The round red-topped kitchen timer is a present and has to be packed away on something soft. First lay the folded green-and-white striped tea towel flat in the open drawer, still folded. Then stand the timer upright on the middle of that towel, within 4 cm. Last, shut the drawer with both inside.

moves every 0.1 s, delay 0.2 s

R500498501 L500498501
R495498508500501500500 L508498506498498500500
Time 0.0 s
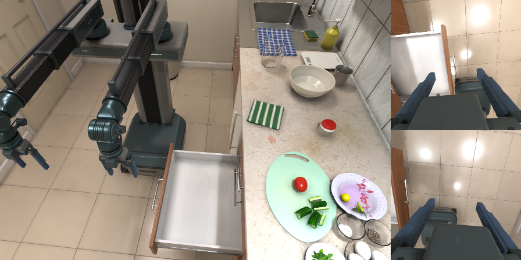C550 R348692371500600500401500511080e351629397 L433692362500600500401500511080e436629388

R487498519500503500500 L520498513495494500500
R478498532500505500500 L533497521492490500500
R472497540500506500500 L541496527491488500500
R468498544500507500500 L546496529490487500500
R468498545500507500500 L547495529490486499500
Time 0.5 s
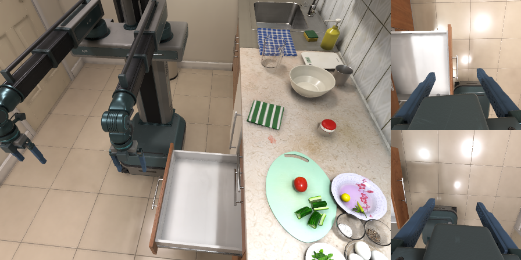C550 R340692382500600500401500517080e344629408 L444692370500600491400500498080e446629401

R469498544500507501500 L547494529490486498500
R468498544500507501500 L547493529489486498500
R468498544500507500500 L548492530489487498500
R468498544500506500500 L548492530490487497500
R472498539501506500500 L548491529491486496500
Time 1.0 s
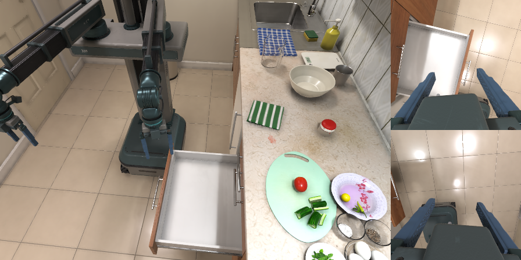C550 R323692405500600499404500529080e331629430 L469689385507596473404499474080e463629427

R478499532501505500500 L548491529491486496500
R487499520500503500500 L548490530491487495500
R494499509 L548489530491487495500
L548488530491486494500
L548488530491486494500
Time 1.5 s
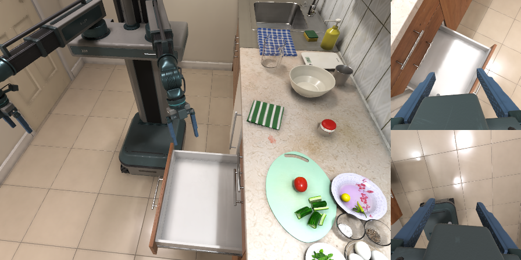C550 R313692419500600499407501536080e323629442 L494685400522589461413500451080e475629449

L548487531492486494500
L549486531492486493500
L548485531492486493500
L548485532492487492500
L548484532493487492500
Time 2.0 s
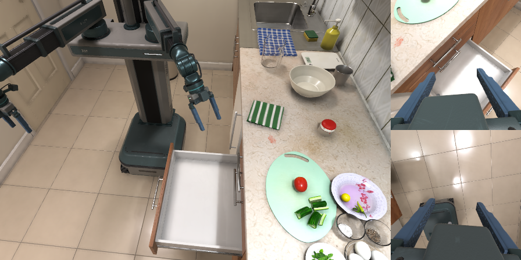C550 R313692419500600500407500536080e323629442 L517680414540581456426500433080e483629464

L548484532494486492500
R500498501 L548483531494486492500
L548482531495486491500
L548481532495487491500
L547481533495487491500
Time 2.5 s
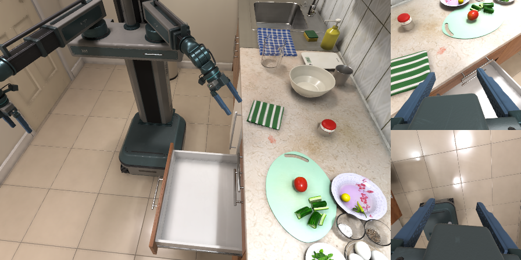C550 R313692419500600500407500536080e323629442 L545671432562567460446500416080e493629479

L541483530496488492500
L533486523497490493500
L521490515498493495500
L509494507
hold
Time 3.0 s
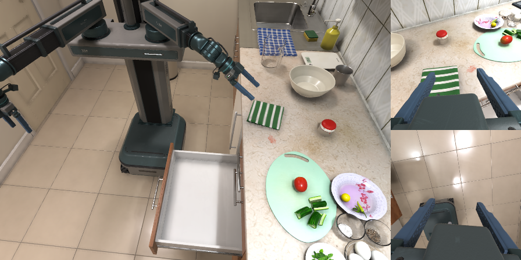C550 R313692419500600500407500536080e323629442 L564665445577556469463500407080e501629484

hold
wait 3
R500499502
L499499502
hold
hold
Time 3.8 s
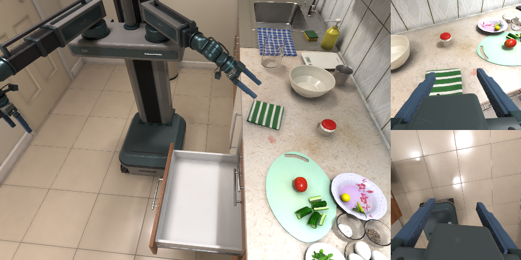C550 R313692419500600500407500536080e323629442 L564664445577556470463500407080e501629484

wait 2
R500503501e500504499 L500503501e500504500
R500510501e500511499 L500509501e500511500
R500517501e500518499 L500517501e500518500
R500523500e500521499 L500523500e501521499
R500528500e500523499 L500528501e503523498
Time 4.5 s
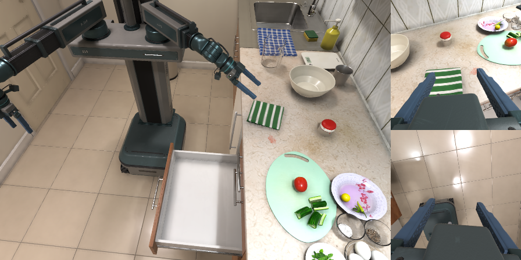C550 R313695419500600500407500536080e323633442 L564667445577556470463500407080e501633485

R500528501e500523499 L500528501e502523499
R500529501e500523500 L500526501e501523499
R499529501e500523500 L500525501e501523499
R499529501e500523500 L500525501e501523500
R500528501e500523500 L500524501e500523500
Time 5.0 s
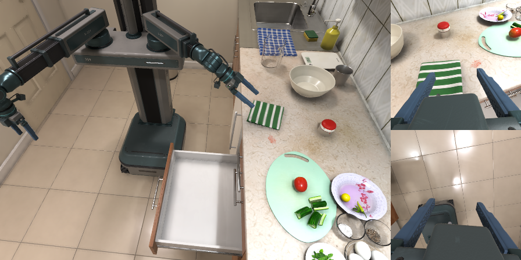C550 R313707419500600500407500536080e323646442 L564680445576557470463500407080e501646484

R500529501e501523500 L500525501e500523500
R500528501e501523499 L500525501e500523500
R500527501e500523500 L500523501e500523500
R500523501e500523499 L500519501e498523501
R500515501e500517499 L499512501e498517501
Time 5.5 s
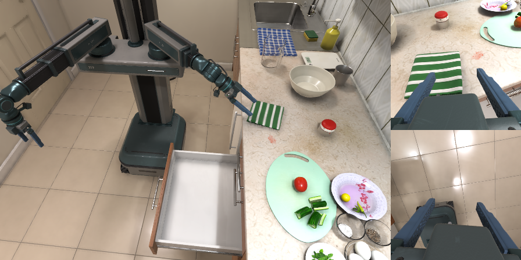C550 R313720419500600500407500536080e323658442 L564693445576557470463500407080e501658484

hold
hold
L513499500
R500499500 L528501500501500501500
L541503500501501502500
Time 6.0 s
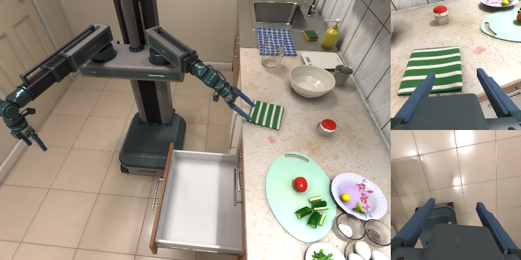C550 R313725419500600500407500536080e323662442 L564697445577556470463500407080e502662484

L547504500501501502500
L549503500500501502500
L549503500500500502500
L550503500501500502500
L549504500501501502500
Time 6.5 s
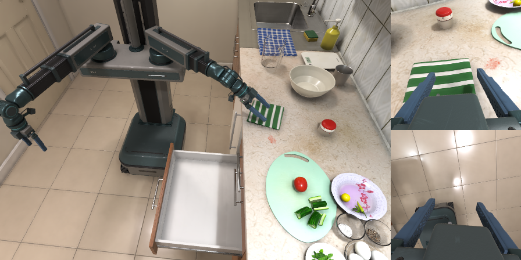C550 R313725419500600500407500536080e323662442 L587699445575559469462500407080e525662481

L543508500502501505500
L534512501503500507500
L518517502505499510500
L501520504505498512500
L488513506503495509500
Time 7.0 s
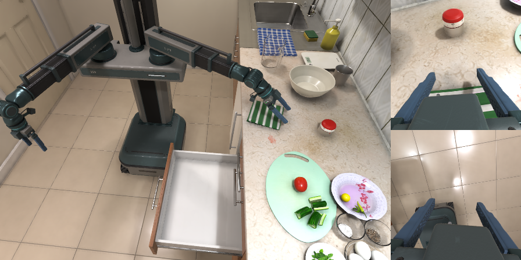C550 R313725419500600500407500536080e323662442 L609704445569567471462500408080e547662477

L481505509501492504500
L477500510500491501500
L478499511500490500500
L478499510500490500500
L479499510500490500500
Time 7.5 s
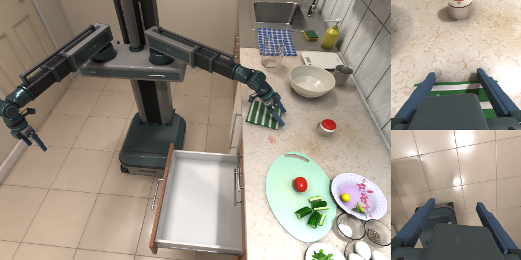C550 R313725419500600500407500536080e323662442 L602709448564575481472500404080e541662476

L479499510500490500500
L479499510499490500500
L478498510499490499500
L480496510499491498500
L489487507499494492500
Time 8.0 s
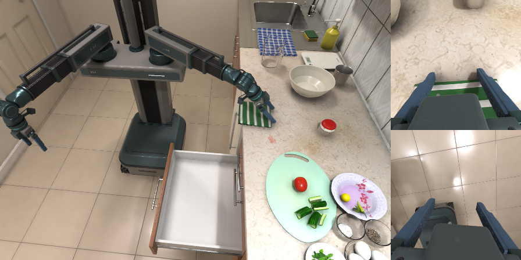C550 R313725419500600500407500536080e323662442 L591709453567574493490500401080e530662475

L498476503500498486500
L496472501504502483500
L489472500507504484500
L481476501511506487500
L476479501514506489500
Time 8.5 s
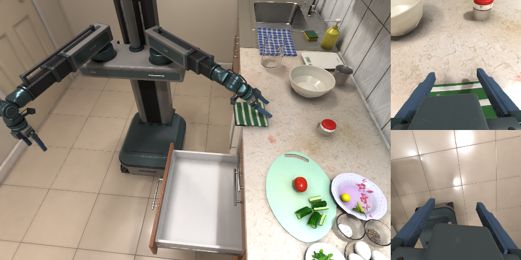C550 R313725419500600500407500536080e323662442 L586701455578562498496503400080e520662475

L474481501515505490500
L474481501515505491500
L474481502516505491500
L475481502516504492500
L477482501516504493500
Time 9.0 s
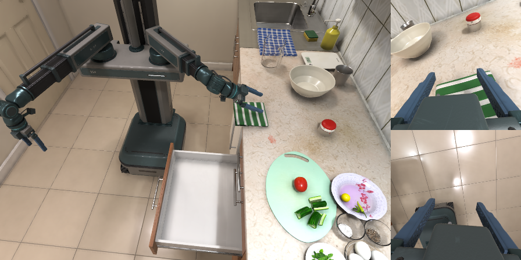C550 R313725419500600500407500536080e323662442 L573690455590544503488531406080e501662474

L478483501517504493500
L480483501517504494500
L481484501517503494500
L482484501517503494500
L482485501517503495500
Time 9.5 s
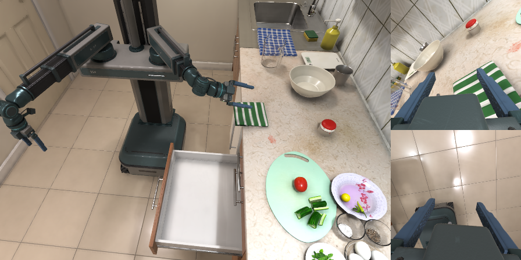C550 R313725419500600500407500536080e323662442 L561682455595531508487559420080e490662473

L483485502517503495500
L485485502518502495500
L485485501518502495500
L486486500518502496500
L486486501518502496500
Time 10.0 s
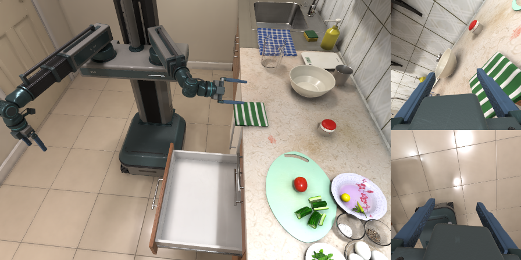C550 R313725419500600500407500536080e323662442 L553674456598519511490582444080e482662472

L486486502518501496500
L485486501518501496500
L486486501518500496500
L486486501518500496500
L487486501517500496500
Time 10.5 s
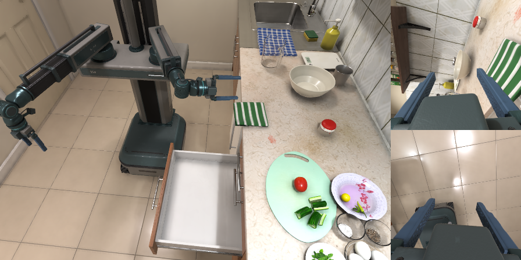C550 R313725419500600500407500536080e323662442 L545668455599509513495596474080e475662472

L488488501514500497500
L491491501511500498500
L495494501506499499500
hold
R500499501 L501499501500500500500
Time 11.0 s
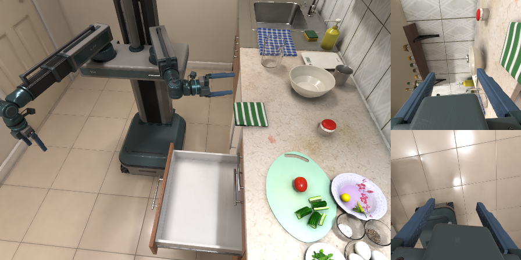C550 R313725419500600500407500536080e323662442 L539663455599500514500600499080e471662471

hold
hold
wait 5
R500500501 L500500501
R500504501e500506500 L500504501e500506500
R500510501e500511499 L500510501e500511500
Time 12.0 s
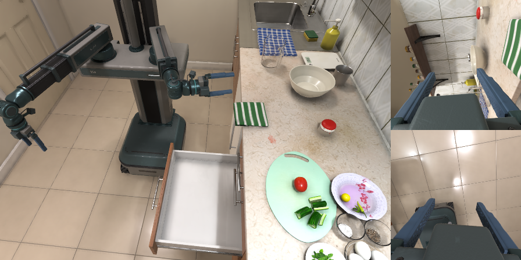C550 R313725419500600500407500536080e323662442 L539662455599500514500600500080e471662471

R500516501e500518499 L500516501e500518500
R500522501e500521499 L500522501e500521500
R500526501e500523499 L500526501e500523500
R500529500e500523499 L500529501e500523500
R500528500e500523499 L500526501e500523500
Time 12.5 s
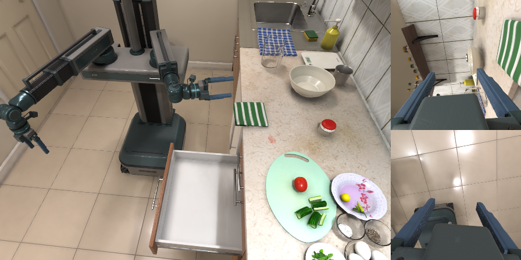C550 R313733419500600500407500536080e323671442 L539671455599500514500600500080e471671471

R500528501e500523499 L500525501e500523500
R500528501e501523500 L500524501e500523500
R500529501e500523500 L500525501e500523500
R500529501e500523499 L500525501e500523500
R500528501e500523500 L500523501e500523500
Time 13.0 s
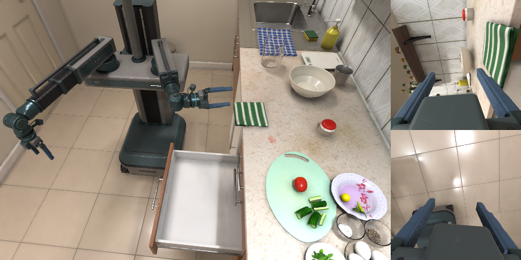C550 R313745419500600500407500536080e323684442 L539684455599502514498600500080e471684471

R500528501e500523499 L501524501e500523500
R500529500e500523499 L501525501e500523500
R500528500e500523499 L500524501e500523500
R500529501e501523499 L500524501e500523500
R500528501e501523500 L500524501e500523500
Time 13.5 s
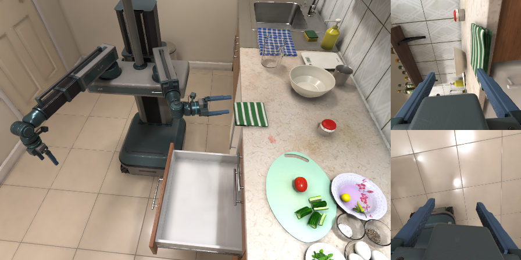C550 R313758419500600500407500536080e323696442 L539696455599502514498600500080e471696471

R500527501e500523500 L500524501e500523500
R500525500e500523499 L500521501e500523500
R500520501e500521499 L500516501e500521500
R500512501e501513500 L500510501e500513500
hold
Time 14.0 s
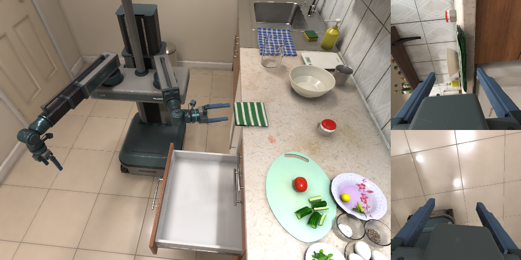C550 R313769419500600500407500536080e323706442 L539707456599501514499600500080e471706471

hold
L501498501
L508499502
L516499504
L524499506
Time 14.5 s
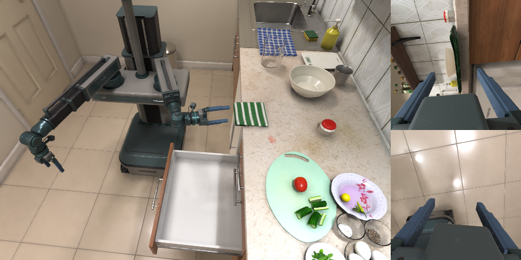C550 R313772419500600500407500536080e323710442 L539710456599500514500600500080e472710471

L527499506
L524499506
L518499505
L510499503
hold
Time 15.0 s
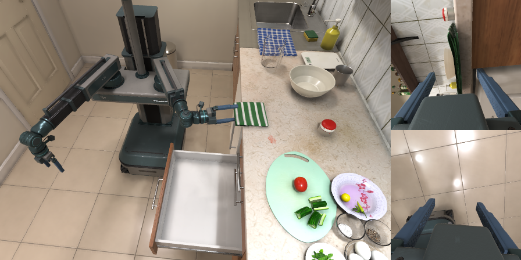C550 R313772419500600500407500536080e323710442 L551710458599500514500600500080e481710473

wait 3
L500499501500500500460
L500499501500500500460
L500499501500500500460
hold
hold
L500499501500500500460
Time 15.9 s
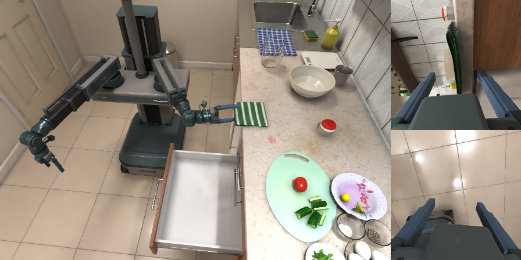C550 R313772419500600500407500536080e323710442 L553710458599500514500600500074e482710473

L500499501500500500460
L500499501500500500460
hold
hold
hold
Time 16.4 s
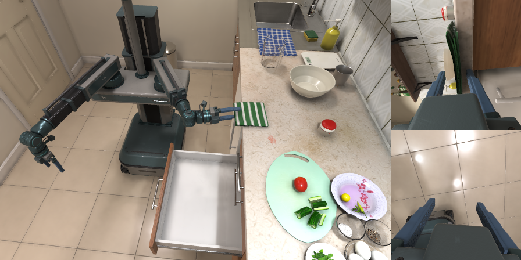C550 R313772419500600500407500536080e323710442 L553710458599500514500600500028e482710473

hold
hold
hold
L497488500500500495500
L493477499501500490500
L488467499502500485500
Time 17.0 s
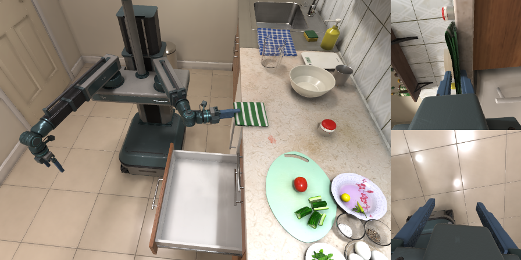C550 R313772419500600500407500536080e323710442 L553710458599499514501600500016e482710473

L485462498502500483500
L477462495502501483500
L470468490502502485500
L463476486501503489500
L461486482501504494500
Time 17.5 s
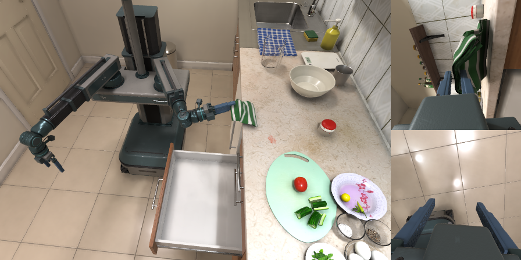C550 R313772419500600500407500536080e323710442 L542692455595471512528596504016e476710472

L464498475500504499500
L470509468500505505500
L480520462499505510500
L490529460499505514500
L497535458500505517500
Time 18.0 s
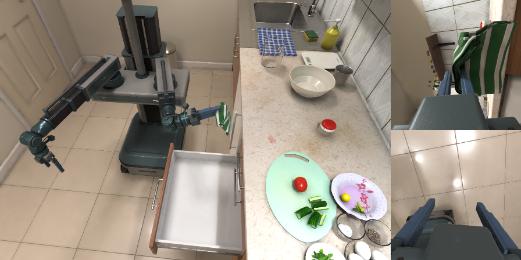C550 R313773419500600500407500536080e323710442 L526693441596473505527596501016e463710463

L501537459500505518500
L503538460500505518500
L503539460500505518500
L503539461501505518500
L503537462501505518500
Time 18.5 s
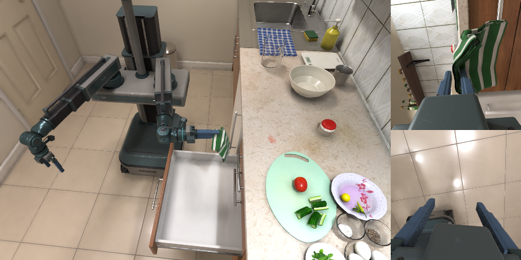C550 R313773419500600500407500536080e323710442 L525713419600504496496600500016e461710446

L502531468501504515500
L501523477501503511500
L501512488500502506500
hold
L500499501
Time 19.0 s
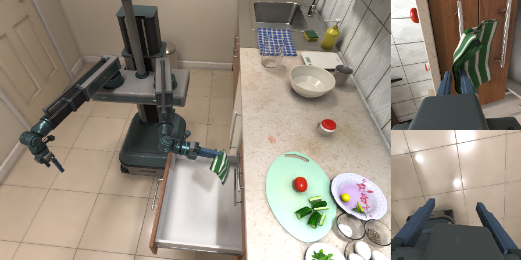C550 R313773419500600500407500536080e323710442 L526727404596527491473596503016e464710435

hold
R500499500
R500501500 L500501501
R500506501e501507499 L500505501e500507500
R500511501e501513500 L500511501e500513500
R500516501e501517499 L500516501e500517500
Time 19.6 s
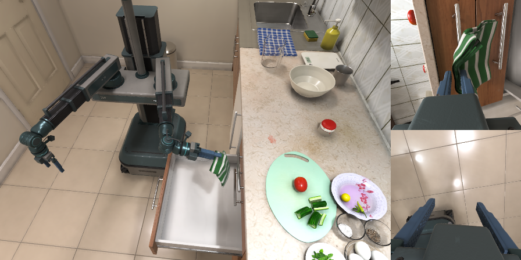C550 R313773419500600500407500536080e323711442 L526728404596528490473596503016e464711435

R500521500e500521499 L500521501e500521500
R500525500e500523499 L500525500e501523500
R500529501e501523500 L500528501e501523499
R500529501e501523500 L500528501e501523500
R500527501e501523500 L500524501e501523500
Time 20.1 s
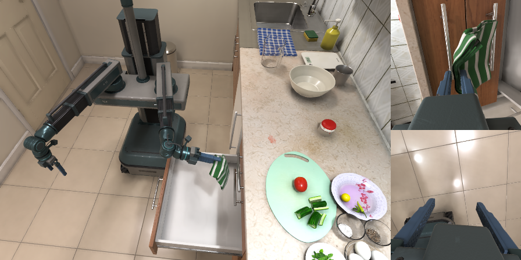C550 R313782419500600500407500536080e323719442 L526737404596528490472596503016e464719435

R500529500e500523499 L500524500e500523500
R500528501e500523499 L500524501e500523500
R500528501e500523499 L500524501e500523500
R500527501e500523499 L500523501e500523500
R500529500e500523499 L500525500e501523500
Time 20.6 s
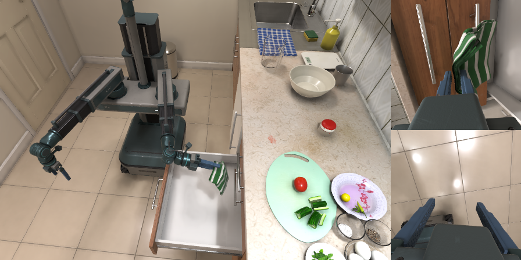C550 R313796419500600500407500536080e323734442 L526752404595529490471596503016e464734435

R500529500e500523499 L500525501e501523500
R500528500e501523499 L500524501e500523500
R500529501e501523500 L500524501e500523500
R500528501e501523500 L500524500e500523500
R500528501e500523500 L500524501e500523500
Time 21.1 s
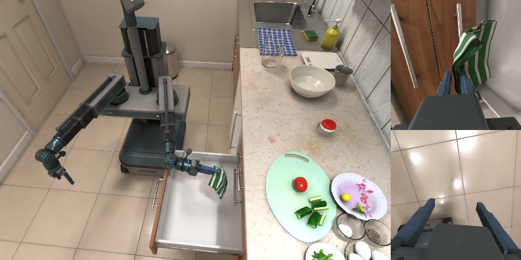C550 R313808419500600500407500536080e323747442 L526764404595529490471596503016e464747435

R500528500e500523499 L500524501e500523500
R500528500e500523499 L500524501e500523500
R500528500e501523499 L500524500e500523500
R500527501e501523500 L500523500e500523500
R500525501e501523500 L500521501e500523500
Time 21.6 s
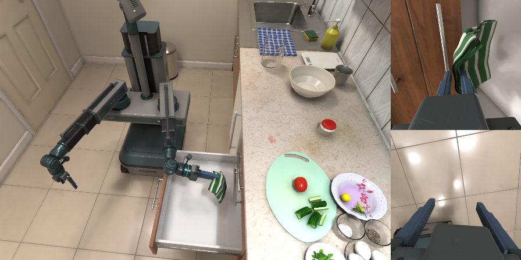C550 R313821419500600500407500536080e323759442 L526777404595529490471596503016e464759435

R500520501e500521500 L500516501e499521500
R500513500e500514499 L500510501e500514500
L500504500
hold
hold
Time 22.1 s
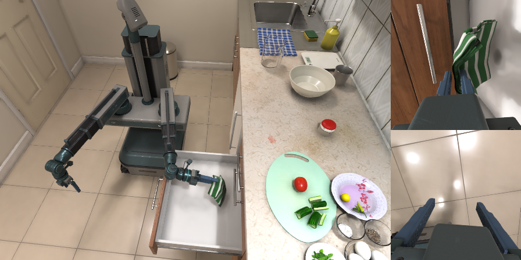C550 R313831419500600500407500536080e323768442 L526786404596527490473596503016e464768435

hold
L495505502500500503500
L488512502501500506500
L482517502501500509500
L480521502501500511500
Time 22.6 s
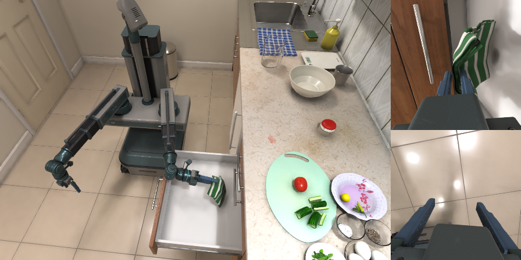C550 R313831419500600500407500536080e323768442 L524788404594532491469595503016e463768436

L481523503501500512500
L482523503501500512500
L484524502501500513500
L486524502501500513500
L487523502501500513500
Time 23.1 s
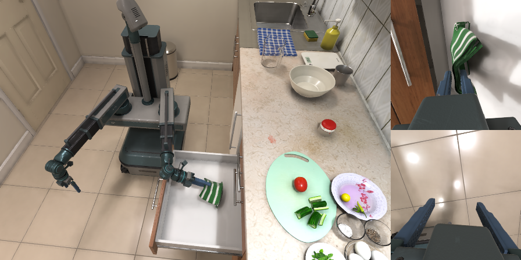C550 R313831419500600500407500536080e323768442 L514800405586550491450586505016e459768436

L488522502501500513500
L490518501501500511500
L493513501501500508500
L496507501500500505500
hold
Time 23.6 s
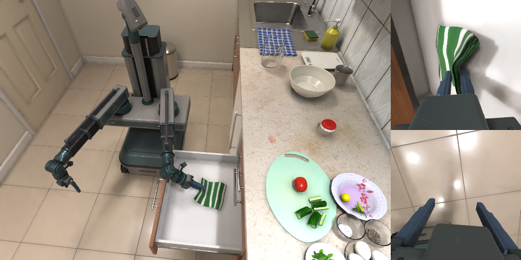C550 R313831419500600500407500536080e323768442 L509810406574567493433574507016e461768436

hold
hold
L500498500500500500520
hold
hold
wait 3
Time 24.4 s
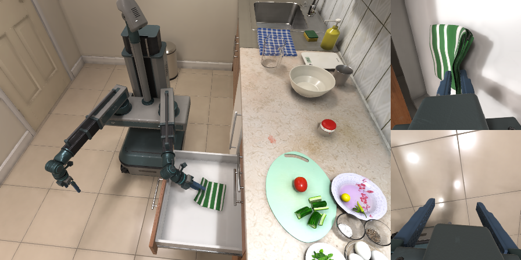C550 R313831419500600500407500536080e323768442 L508811406573568493432573507023e461768436

hold
hold
hold
hold
L496495502500500498500
L487489502499500494500
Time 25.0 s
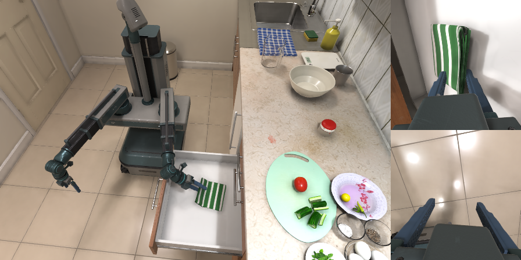C550 R313831419500600500407500536080e323768442 L508811406573568492432573507036e461768436

L482486502499500492500
L484487502499500493500
L490491502
L495496501500500498500
L499498501
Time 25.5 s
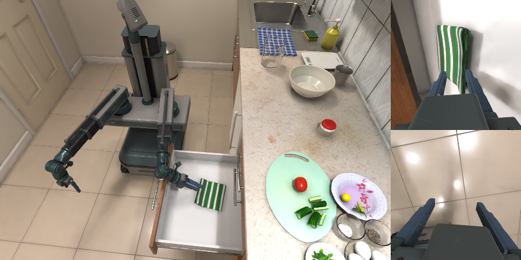C550 R313831419500600500407500536080e323768442 L502806406579561492440579506036e452768437

hold
hold
R500498501 L500498500
R500496501 L500496500
R500492500e501494499 L500492500e500494500
R500488500e501490499 L500489501e500490500
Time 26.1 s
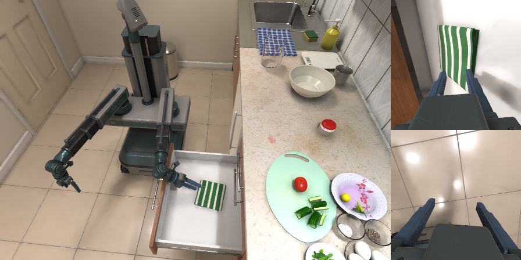C550 R313831419500600500407500536080e323768442 L501806407580560492440580506036e452768437

R500485500e501486499 L500485501e500486500
R500482501e501483500 L500482501e500483500
R500478501e500480500 L500478500e500480500
R500475501e500478500 L500475500e500478500
R500472500e500477499 L500473500e499477500
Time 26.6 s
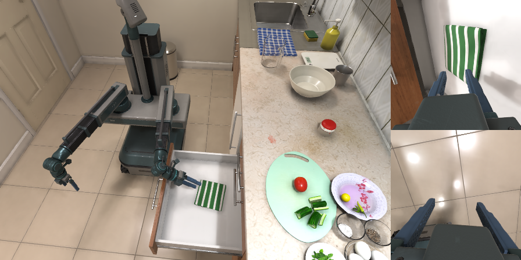C550 R313824419500600500407500536080e323762442 L501799407580560492440580506036e452762437

R500470500e501477499 L500470501e498477500
R500470500e501477499 L500470501e498477500
R500470501e501477499 L500472501e499477500
R500469501e501477500 L500473500e500477500
R500468501e501477499 L501472500e500477500
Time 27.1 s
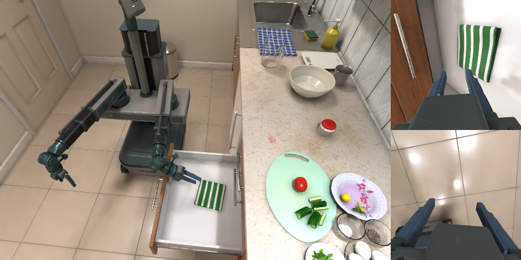C550 R313810419500600500407500536080e323748442 L501785407581559492442581506036e451748437

R500469500e501477499 L501473501e500477500
R500469500e501477499 L500473501e500477500
R500470500e501477499 L500474501e500477500
R500469501e501477500 L500473500e500477500
R500469501e501477500 L500473501e500477500
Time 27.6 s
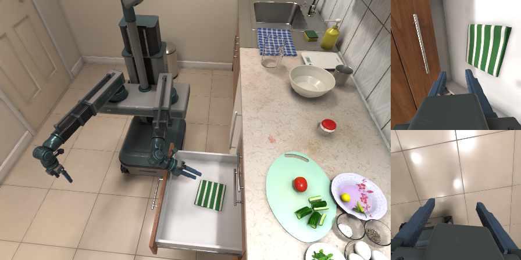C550 R313799419500600500407500536080e323738442 L501773407581559492442581506036e451738437

R500469501e501477500 L500473501e499477500
R500469500e501477499 L500472501e499477500
R500469500e501477499 L500472500e499477500
R500468501e501477499 L500472500e499477500
R501469501e501477500 L501474501e500477500
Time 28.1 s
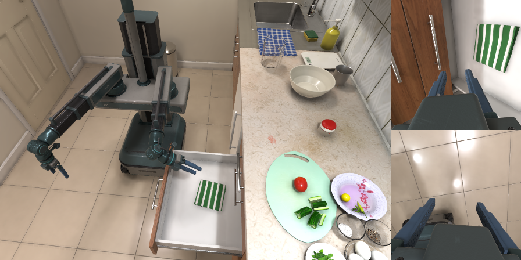C550 R313785419500600500407500536080e323723442 L501760407581559492442581506036e451723437

R500469501e501477499 L501473501e500477500
R500469500e500477499 L500472501e500477500
R500469501e500477499 L500472501e499477500
R500468501e501477499 L500472501e499477500
R500468501e501477499 L500473501e500477500
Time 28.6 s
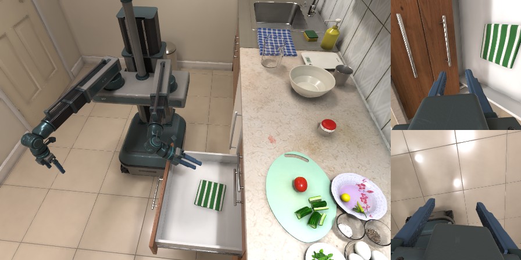C550 R313773419500600500407500536080e323710442 L501747407581558492442581506036e451710437

R500469500e500477499 L500473500e500477499
R500469500e500477499 L500473500e500477499
R500468501e501477499 L500472501e500477500
R500469501e501477500 L500473501e500477500
R500469501e501477499 L501473501e500477500
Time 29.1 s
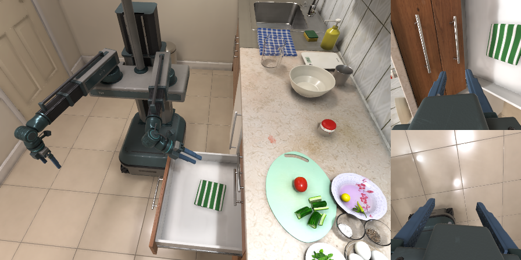C550 R313761419500600500407500536080e323698442 L501735406581559492442581506036e451698437

R500469500e501477499 L501473501e500477500
R500468501e501477499 L500472501e499477500
R500469501e501477499 L500472501e499477500
R500469501e501477499 L500473500e500477499
R500470500e501477499 L500474501e500477499
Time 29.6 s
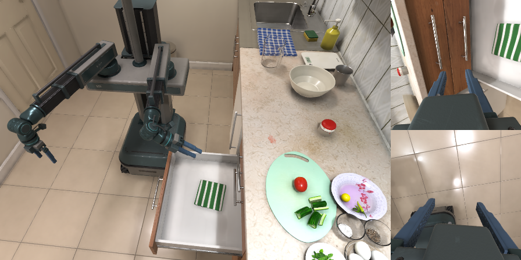C550 R313748419500600500407500536080e323685442 L501722407581558492442581506036e451685437

R501470501e501477499 L500474501e500477500
R501471501e501477499 L500475501e501477500
R500474501e500477499 L501478501e502477499
R500479500e500481499 L501482501e502481499
R500485501e500487499 L500486501e500487500
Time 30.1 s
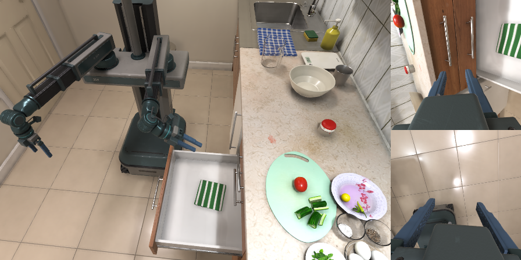C550 R313735419500600500407500536080e323673442 L501710407580560492441580506036e452673437

R500490501e500492499 L500490500e499492499
R500494501e500495500 L500493501e500495500
hold
hold
L500499501
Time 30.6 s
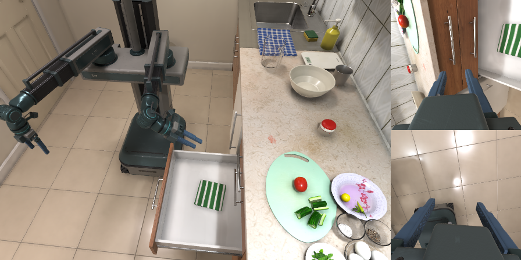C550 R313731419500600500407500536080e323668442 L501706407580560492440580506036e452668437

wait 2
L510497503495498499540
L522494506490496499540
L532492510486494498540
L536491511484493498540
L538490511483493498540
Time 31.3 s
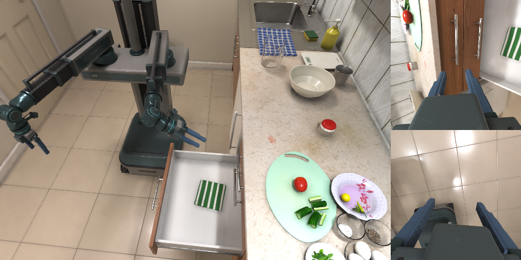C550 R313731419500600500407500536080e323668442 L507705408581558490441581497036e455668439

L539490511482494498536
L538490511482494499500
L538490511482494499500
L539490511482494499500
L540490512482495500500
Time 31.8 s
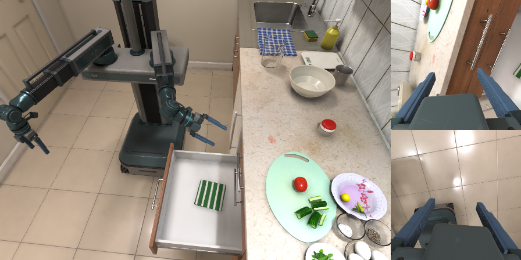C550 R313731419500600500407500536080e323668442 L527701413584552482446576465080e469668449

L542491512482495501500
L545492512482496501500
L549493512482496502500
L551495512483496503500
L553497512484497504500
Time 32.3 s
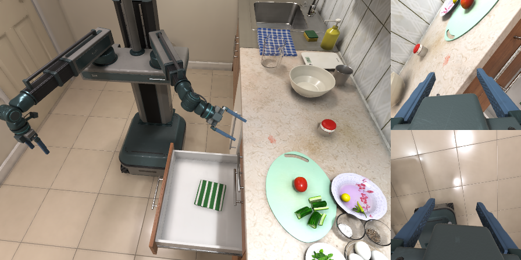C550 R313731419500600500407500536080e323668442 L552697420585545473449557435080e489668460

L554498511486498505500
L554499511487498505500
L554501511489498506500
L554502511490499506500
L553503510491499506500
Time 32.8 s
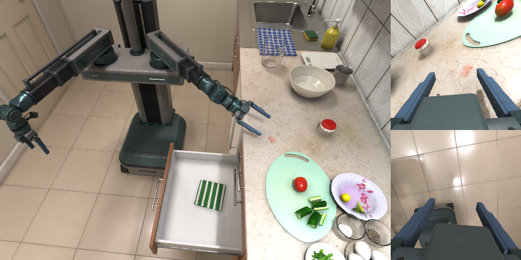C550 R313731419500600500407500536080e323668442 L581697425582546466448534421080e514668467

L553504510492499507500
L554505510493499507500
L554504510493500507500
L553504509493499507500
L553504509493499507500
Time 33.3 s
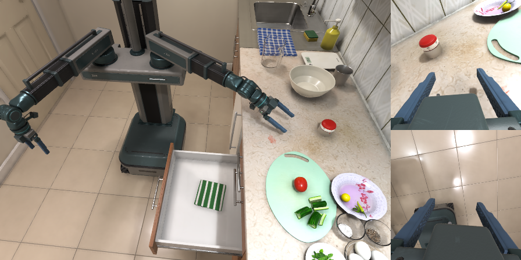C550 R313731419500600500407500536080e323668442 L609700430577550460446516417080e542668472

L552504509494499507500
L543503509495499506500
L532502507496499505500
L517500504
hold
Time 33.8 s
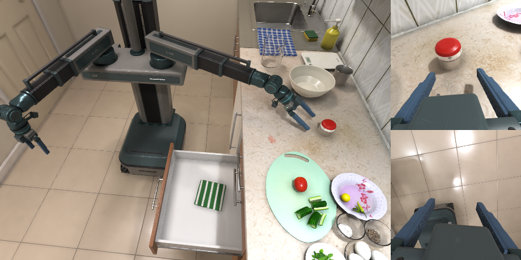C550 R313731419500600500407500536080e323668442 L632702434572554456447502415080e564668475

hold
L499498501
hold
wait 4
L505502497501500502500
L513507492502500504500
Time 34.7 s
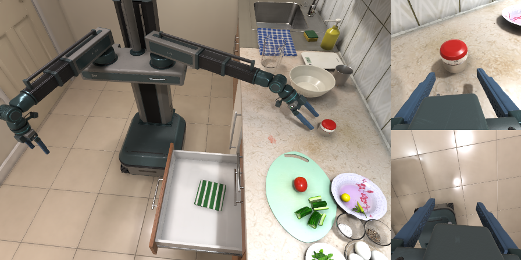C550 R313731419500600500407500536080e323668442 L635703434571554456447500415080e569668476

L520510488503500506500
L523511488504500506500
L522508488503500505500
L519505489502500503500
L514502492501500502500
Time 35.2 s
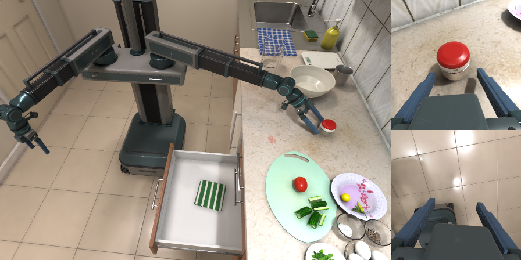C550 R313731419500600500407500536080e323668442 L643707429567562459447500415080e582668468

L510500494
hold
L501498500
hold
L500498501
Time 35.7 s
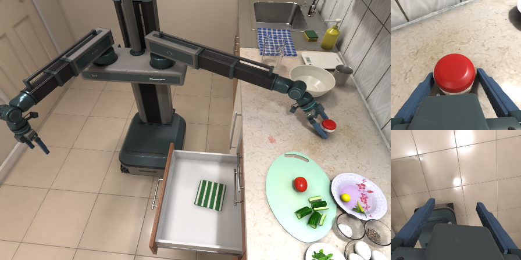C550 R313731419500600500407500536080e323668442 L649709425565564459447500415080e587668464

hold
hold
L499498501500500500495
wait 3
L500498501500500500495
hold
L499498501500500500495
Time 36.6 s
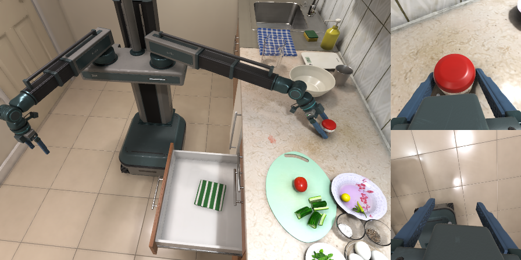C550 R313731419500600500407500536080e323668442 L649709425565564459447500415070e587668464

L499498501
L499498501500500500495
hold
L500498501500500500495
hold
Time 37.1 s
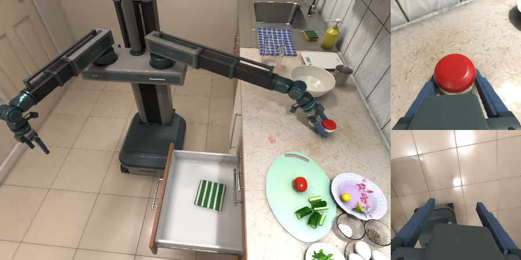C550 R313731419500600500407500536080e323668442 L649709425565564459447500415061e587668464

hold
L499498501
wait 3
L497489502497500496500
L493481503495500492500
L480477501494501490500
L467479497495502491500
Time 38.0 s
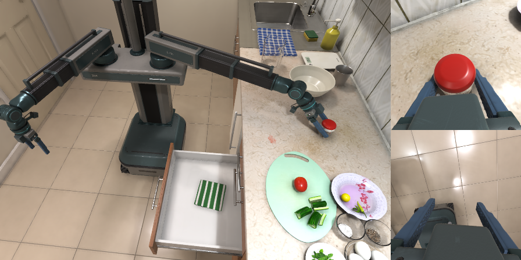C550 R313731419500600500407500536080e323668442 L649707426567561458447500415061e584668466

L457484494496502494500
L452489492497503496500
L450493490498504498500
L449495489499504499500
L448497489500504499500
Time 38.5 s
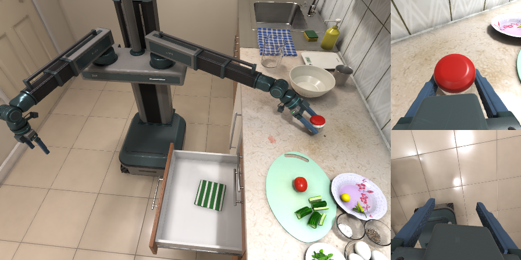C550 R313731419500600500407500536080e323668442 L632700423572550452445500417061e566668468

L446497489500504500500
L445497488499504500500
L444498488500504500500
L445498488500504500500
L444498488500505500500
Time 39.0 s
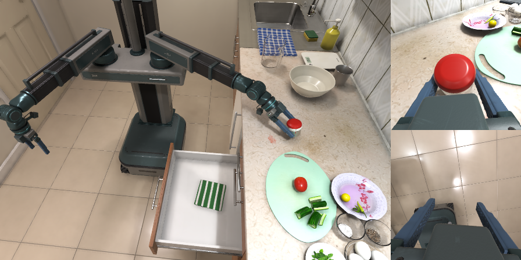C550 R313731419500600500407500536080e323668442 L602699416569548446438500421061e538668467

L445499488500505500500
L444499489500504501500
L445500489500504501500
L445500489501504501500
L445501488501505501500
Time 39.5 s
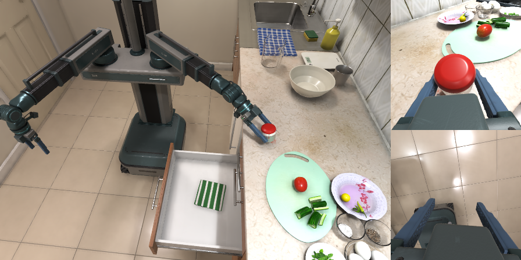C550 R313731419500600500407500536080e323668442 L573699409565549441433500426061e515668466

L444502488501505502500
L445504489502505502500
L444506490503504503500
L445511491505504505500
L447516492507505507500
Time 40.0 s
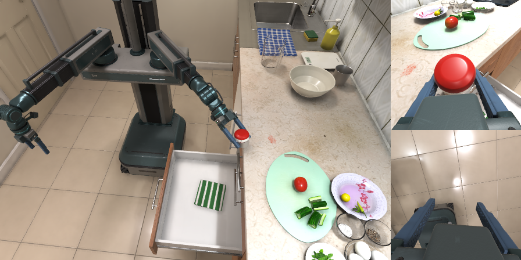C550 R313731419500600500407500536080e323668442 L544701403558552438427500432061e494668464

L456516494507504507500
L467512496506503505500
L482506499504502503500
hold
hold
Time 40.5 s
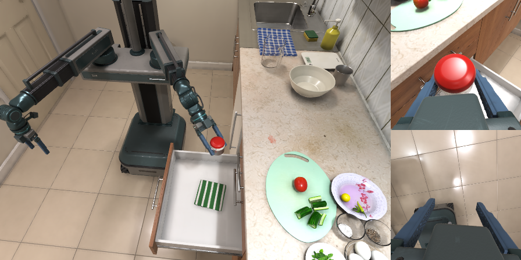C550 R313731419500600500407500536080e323668442 L521708399549563441423500436061e482668460

hold
L501499501
R500501501 L500501501
R500505501e501507499 L500505501e500507500
R500510501e501511499 L500509501e500511501
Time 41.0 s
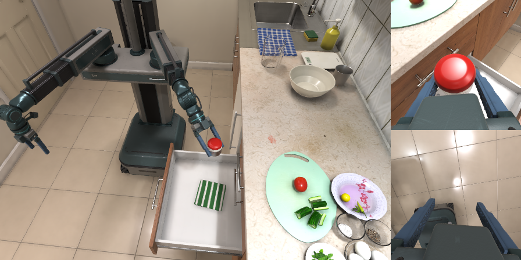C550 R313731419500600500407500536080e323669442 L521709399548564441422500437061e482669460

R500513501e500514499 L500512501e500514501
R500516501e500517499 L500515501e500517501
R500519501e500520499 L500518501e500520500
R500522501e500522499 L500522501e501522500
R500525501e500523499 L500525501e501523499
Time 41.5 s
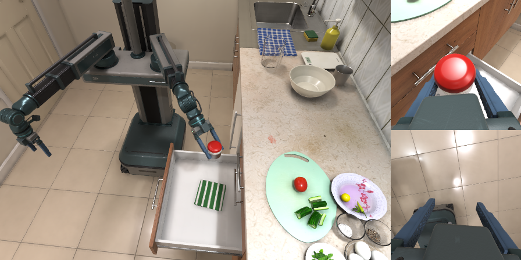C550 R313738419500600500407500536080e323676442 L521716399549564441422500437061e482676460

R500528501e500523499 L500527501e502523498
R500528501e500523499 L500526501e501523499
R500527501e500523499 L500525501e501523500
R500528501e500523499 L500524501e500523500
R500529500e500523499 L500525501e500523500
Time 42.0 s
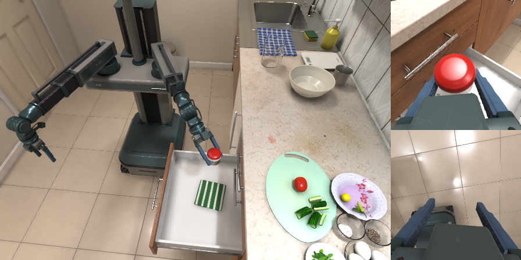C550 R313749419500600500407500536080e323686442 L521728399548566442423500437061e483686460

R500528500e500523499 L500524501e500523500
R500528501e500523499 L499524501e500523501
R500528501e500523500 L499524501e500523501
R500528501e500523500 L500524501e500523500
R499528501e500523499 L500524501e501523500
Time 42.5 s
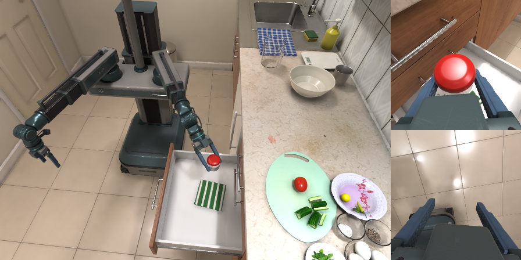C550 R313762419500600500407500536080e323699442 L521740399548566442422500437061e483699460

R500528501e500523500 L500525501e501523500
R500528501e500523499 L500525501e500523500
R500529501e501523499 L500525501e501523500
R500528501e500523499 L500523501e500523501
R500528501e500523499 L500524501e500523501
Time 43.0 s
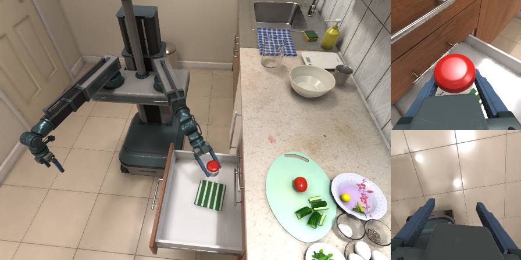C550 R313775419500600500407500536080e323714442 L521754399548566442422500437061e483714459

R500528500e500523499 L500524501e500523500
R500528500e500523499 L500525501e500523500
R500528501e500523499 L500524501e500523500
R500529501e500523500 L500525501e500523500
R500528501e500523500 L500524501e500523500
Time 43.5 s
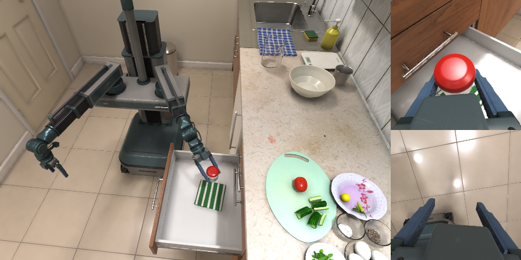C550 R313788419500600500407500536080e323726442 L521766399548566442422500437061e483726460

R500528500e500523499 L500524501e500523500
R500529501e500523499 L499525501e500523500
R500528501e500523500 L499524501e500523500
R500528501e500523500 L500524501e500523500
R499528500e500523499 L500524501e501523500
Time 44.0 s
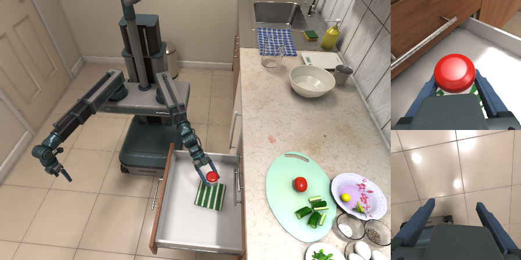C550 R313800419500600500407500536080e323739442 L521779399548566442422500437061e483739460

R500528500e500523499 L500525501e501523500
R500527501e500523500 L500524501e500523500
R500528501e501523500 L500524501e500523500
R500528501e500523500 L500524501e500523500
R500527500e500523499 L500523500e500523500
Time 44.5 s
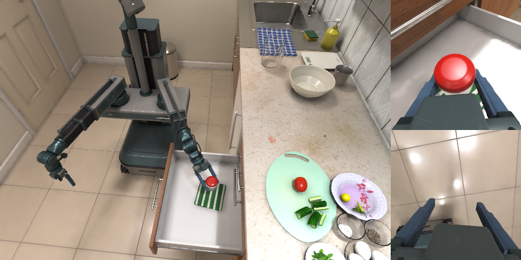C550 R313813419500600500407500536080e323751442 L521791399548566442422500437061e483751460

R500525500e500523499 L500522500e500523501
R500522500e500523499 L500519501e499523502
R500518501e500519500 L500515501e499519502
R500512501e500513500 L500510501e499513501
R500506501e500508500 L500506501e500508500
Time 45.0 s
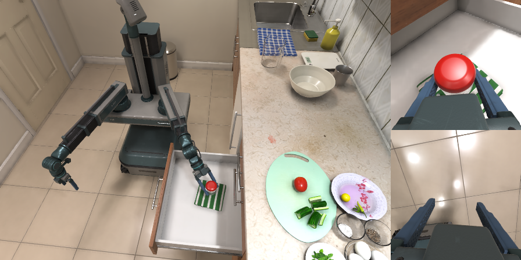C550 R313824419500600500407500536080e323761442 L521802399548565441422500437061e482761460

R500503501e500504499 L499503501e500504500
hold
hold
R500498500
hold
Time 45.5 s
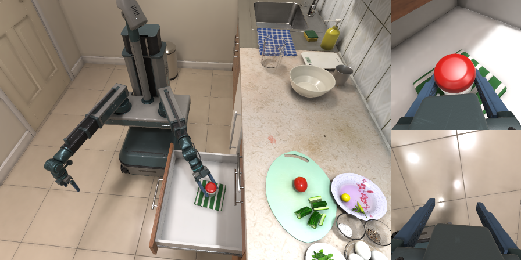C550 R313828419500600500407500536080e323765442 L521806399548564441422500437061e482765460

hold
R500500500 L500500501
R500506501e500508499 L500506501e500508500
R500513501e500515500 L500513500e500515500
R500516501e500517500 L500515500e500517500
R500512500e500513499 L500511501e500513501
L500504501
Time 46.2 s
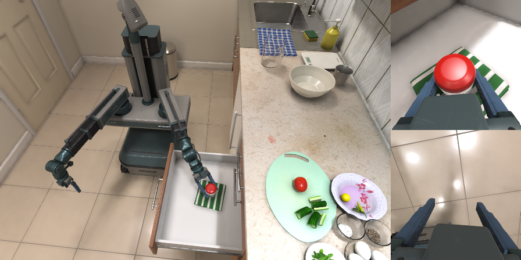C550 R313833419500600500407500536080e323770442 L521811399549564441422500437061e482770460

R500500500
hold
hold
L500501501501500501519
hold
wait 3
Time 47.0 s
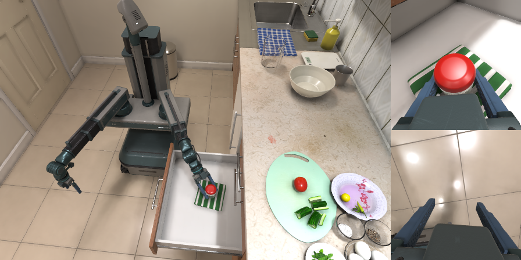C550 R313834419500600500407500536080e323772442 L521812399549564440422500437067e482772460

hold
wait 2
R500497500 L500497501
R500492500e500493499 L500492501e500493500
R500483501e500485500 L500483500e500485500
R500475501e500479500 L500475500e499479501
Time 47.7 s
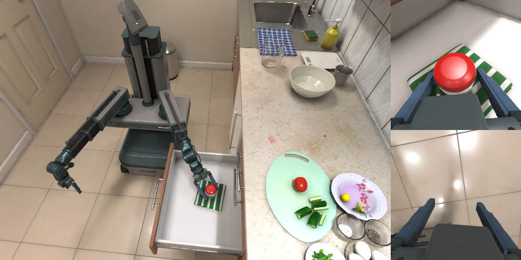C550 R313833419500600500407500536080e323771442 L521811399548564441422500437080e482771460

R500471501e500476500 L500471501e499476502
R500471500e500477499 L500471501e499477502
R500473500e500477499 L500474500e500477500
R500479500e500480499 L500480500e501480499
R500488501
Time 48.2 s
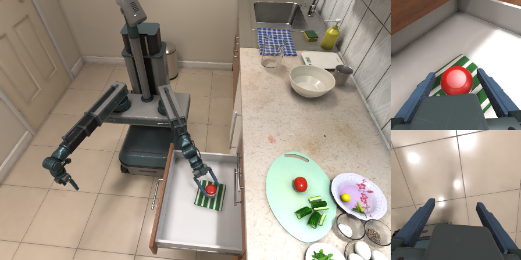C550 R313821419500600500407500536080e323758442 L521799399549564440422500437080e482758460

hold
hold
hold
hold
L494490504496498497500
L487481507492496494500
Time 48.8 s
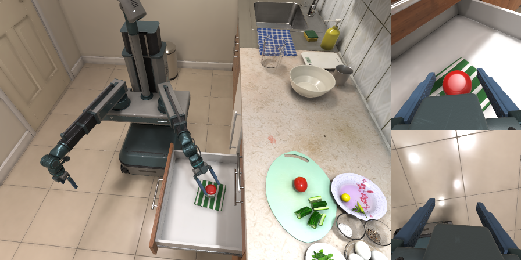C550 R313819419500600500407500536080e323756442 L521797399548565441422500437080e482756460

L476475510490494491500
L468474510490492490500
L458478507492490492500
L451485504494489495500
L447491501497488497500
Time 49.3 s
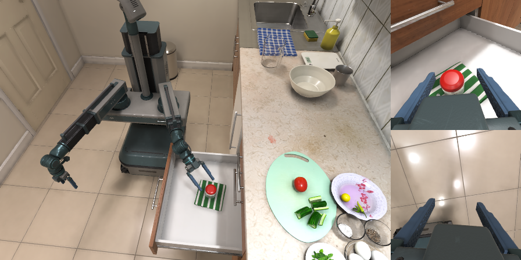C550 R313819419500600500407500536080e323756442 L509787403562549439429501429080e464756466

L446495500498488499500
L446498498499488500500
L446500499500488501500
L446501499501489501500
L445501498501489501500
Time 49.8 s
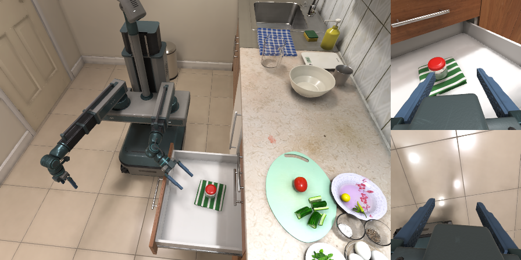C550 R313819419500600500407500536080e323756442 L482784403575545451446500416080e436756457

L446501498500489501500
L445501498500488501500
L447505499501489503500
L452510499502490506500
L468520500504493511500
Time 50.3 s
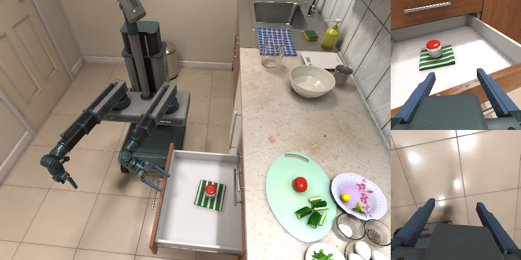C550 R313819419500600500407500536080e323756442 L456785402582546466462500407080e414756447

L484528500505496515500
L497532501505498518500
L504529500505499518500
L513519499504500512500
L521509498502501506500
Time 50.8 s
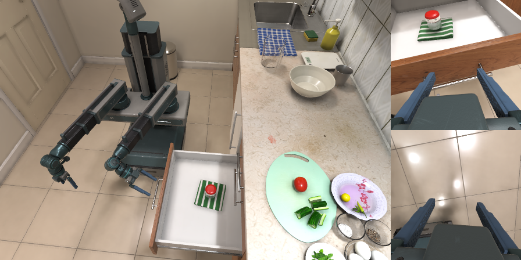C550 R313819419500600500407500536080e323756442 L441798402572566480473500404080e407756437

L525502498
L527499498
L531499497
L538499497
L542499496
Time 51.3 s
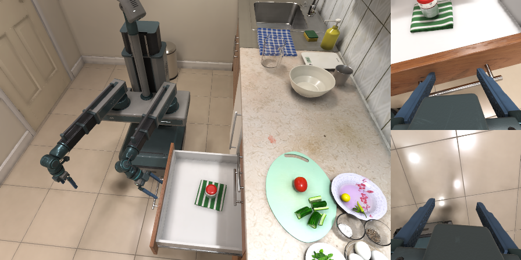C550 R313819419500600500407500536080e323756442 L452802401566573481473500404080e420756436

L545498496499500500500
L547498496
L547499496
L548499496
L548499495
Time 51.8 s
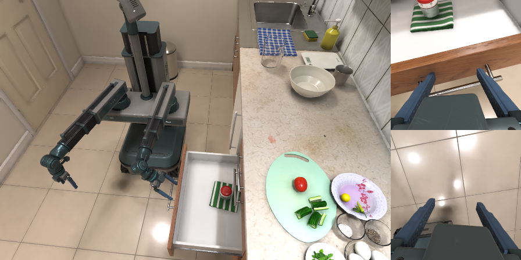C550 R313819419500600500407500536080e323756442 L471802398566573481473500404079e434756435

L548498495
L548498495
L547498496
L546498496
L547498496
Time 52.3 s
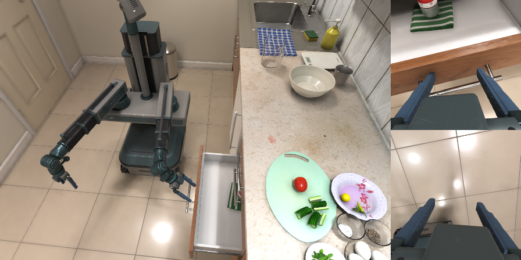C550 R313819419500600500407500536080e323756442 L496802396566573481473500404080e455756433

L547498496
L545498496
L542498496
L539498496
L537498497
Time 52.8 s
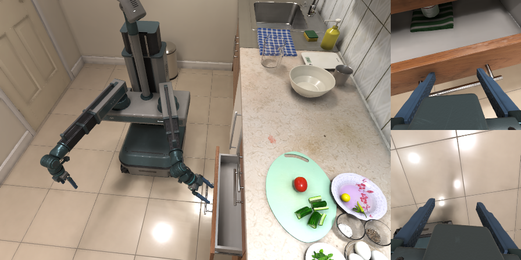C550 R313819419500600500407500536080e323756442 L522802393566573481473499404080e478756430

L534498497
L531498497
L527498498
L524498498
L522498499
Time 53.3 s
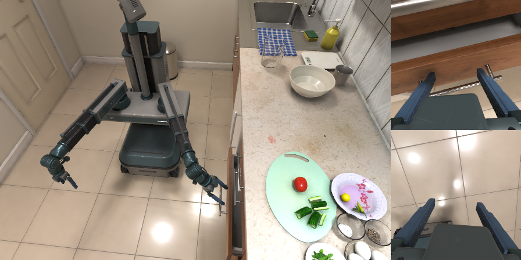C550 R313819419500600500407500536080e323756442 L540802391566573481473499404080e493756427

L520498499
L515498499
L511498500
L505498500
hold
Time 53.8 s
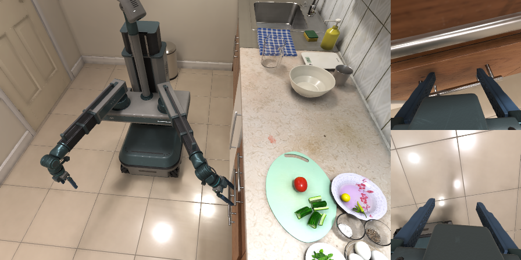C550 R313819419500600500407500536080e323756442 L550802391566573481473499404080e500756426

L500498500
hold
L497498500
L485498502500500499500
L471497504
L458496505500500498500
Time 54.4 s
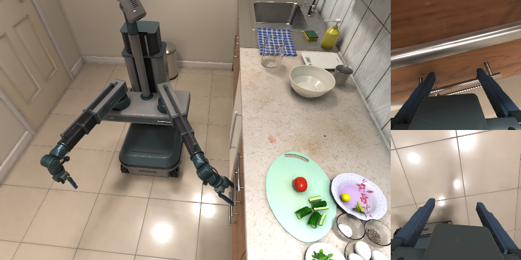C550 R313819419500600500407500536080e323756442 L550801390566572481473500404080e501756426

L453495506499500498500
L456496505
L468497504500500499500
L482498502
hold
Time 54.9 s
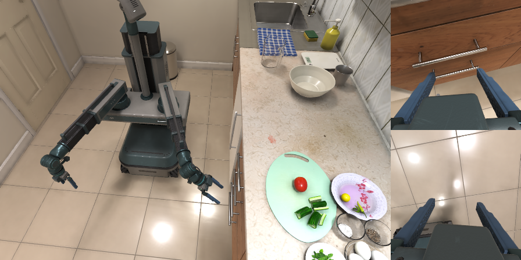C550 R313819419500600500407500536080e323756442 L528800393568570480472500404080e480756430

hold
hold
hold
hold
hold
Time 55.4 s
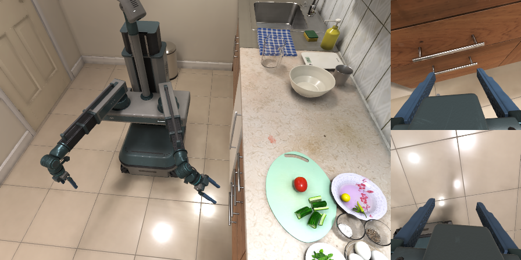C550 R313819419500600500407500536080e323756442 L527800393568570481473500404080e478756430

hold
hold
hold
hold
hold
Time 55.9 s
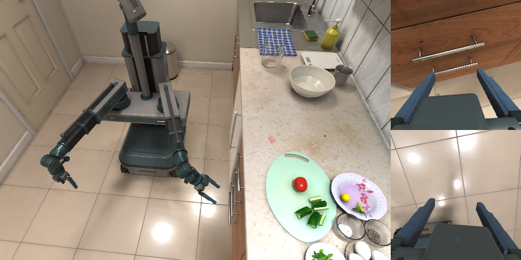C550 R313819419500600500407500536080e323756442 L527800393568570481472500404080e479756430

done
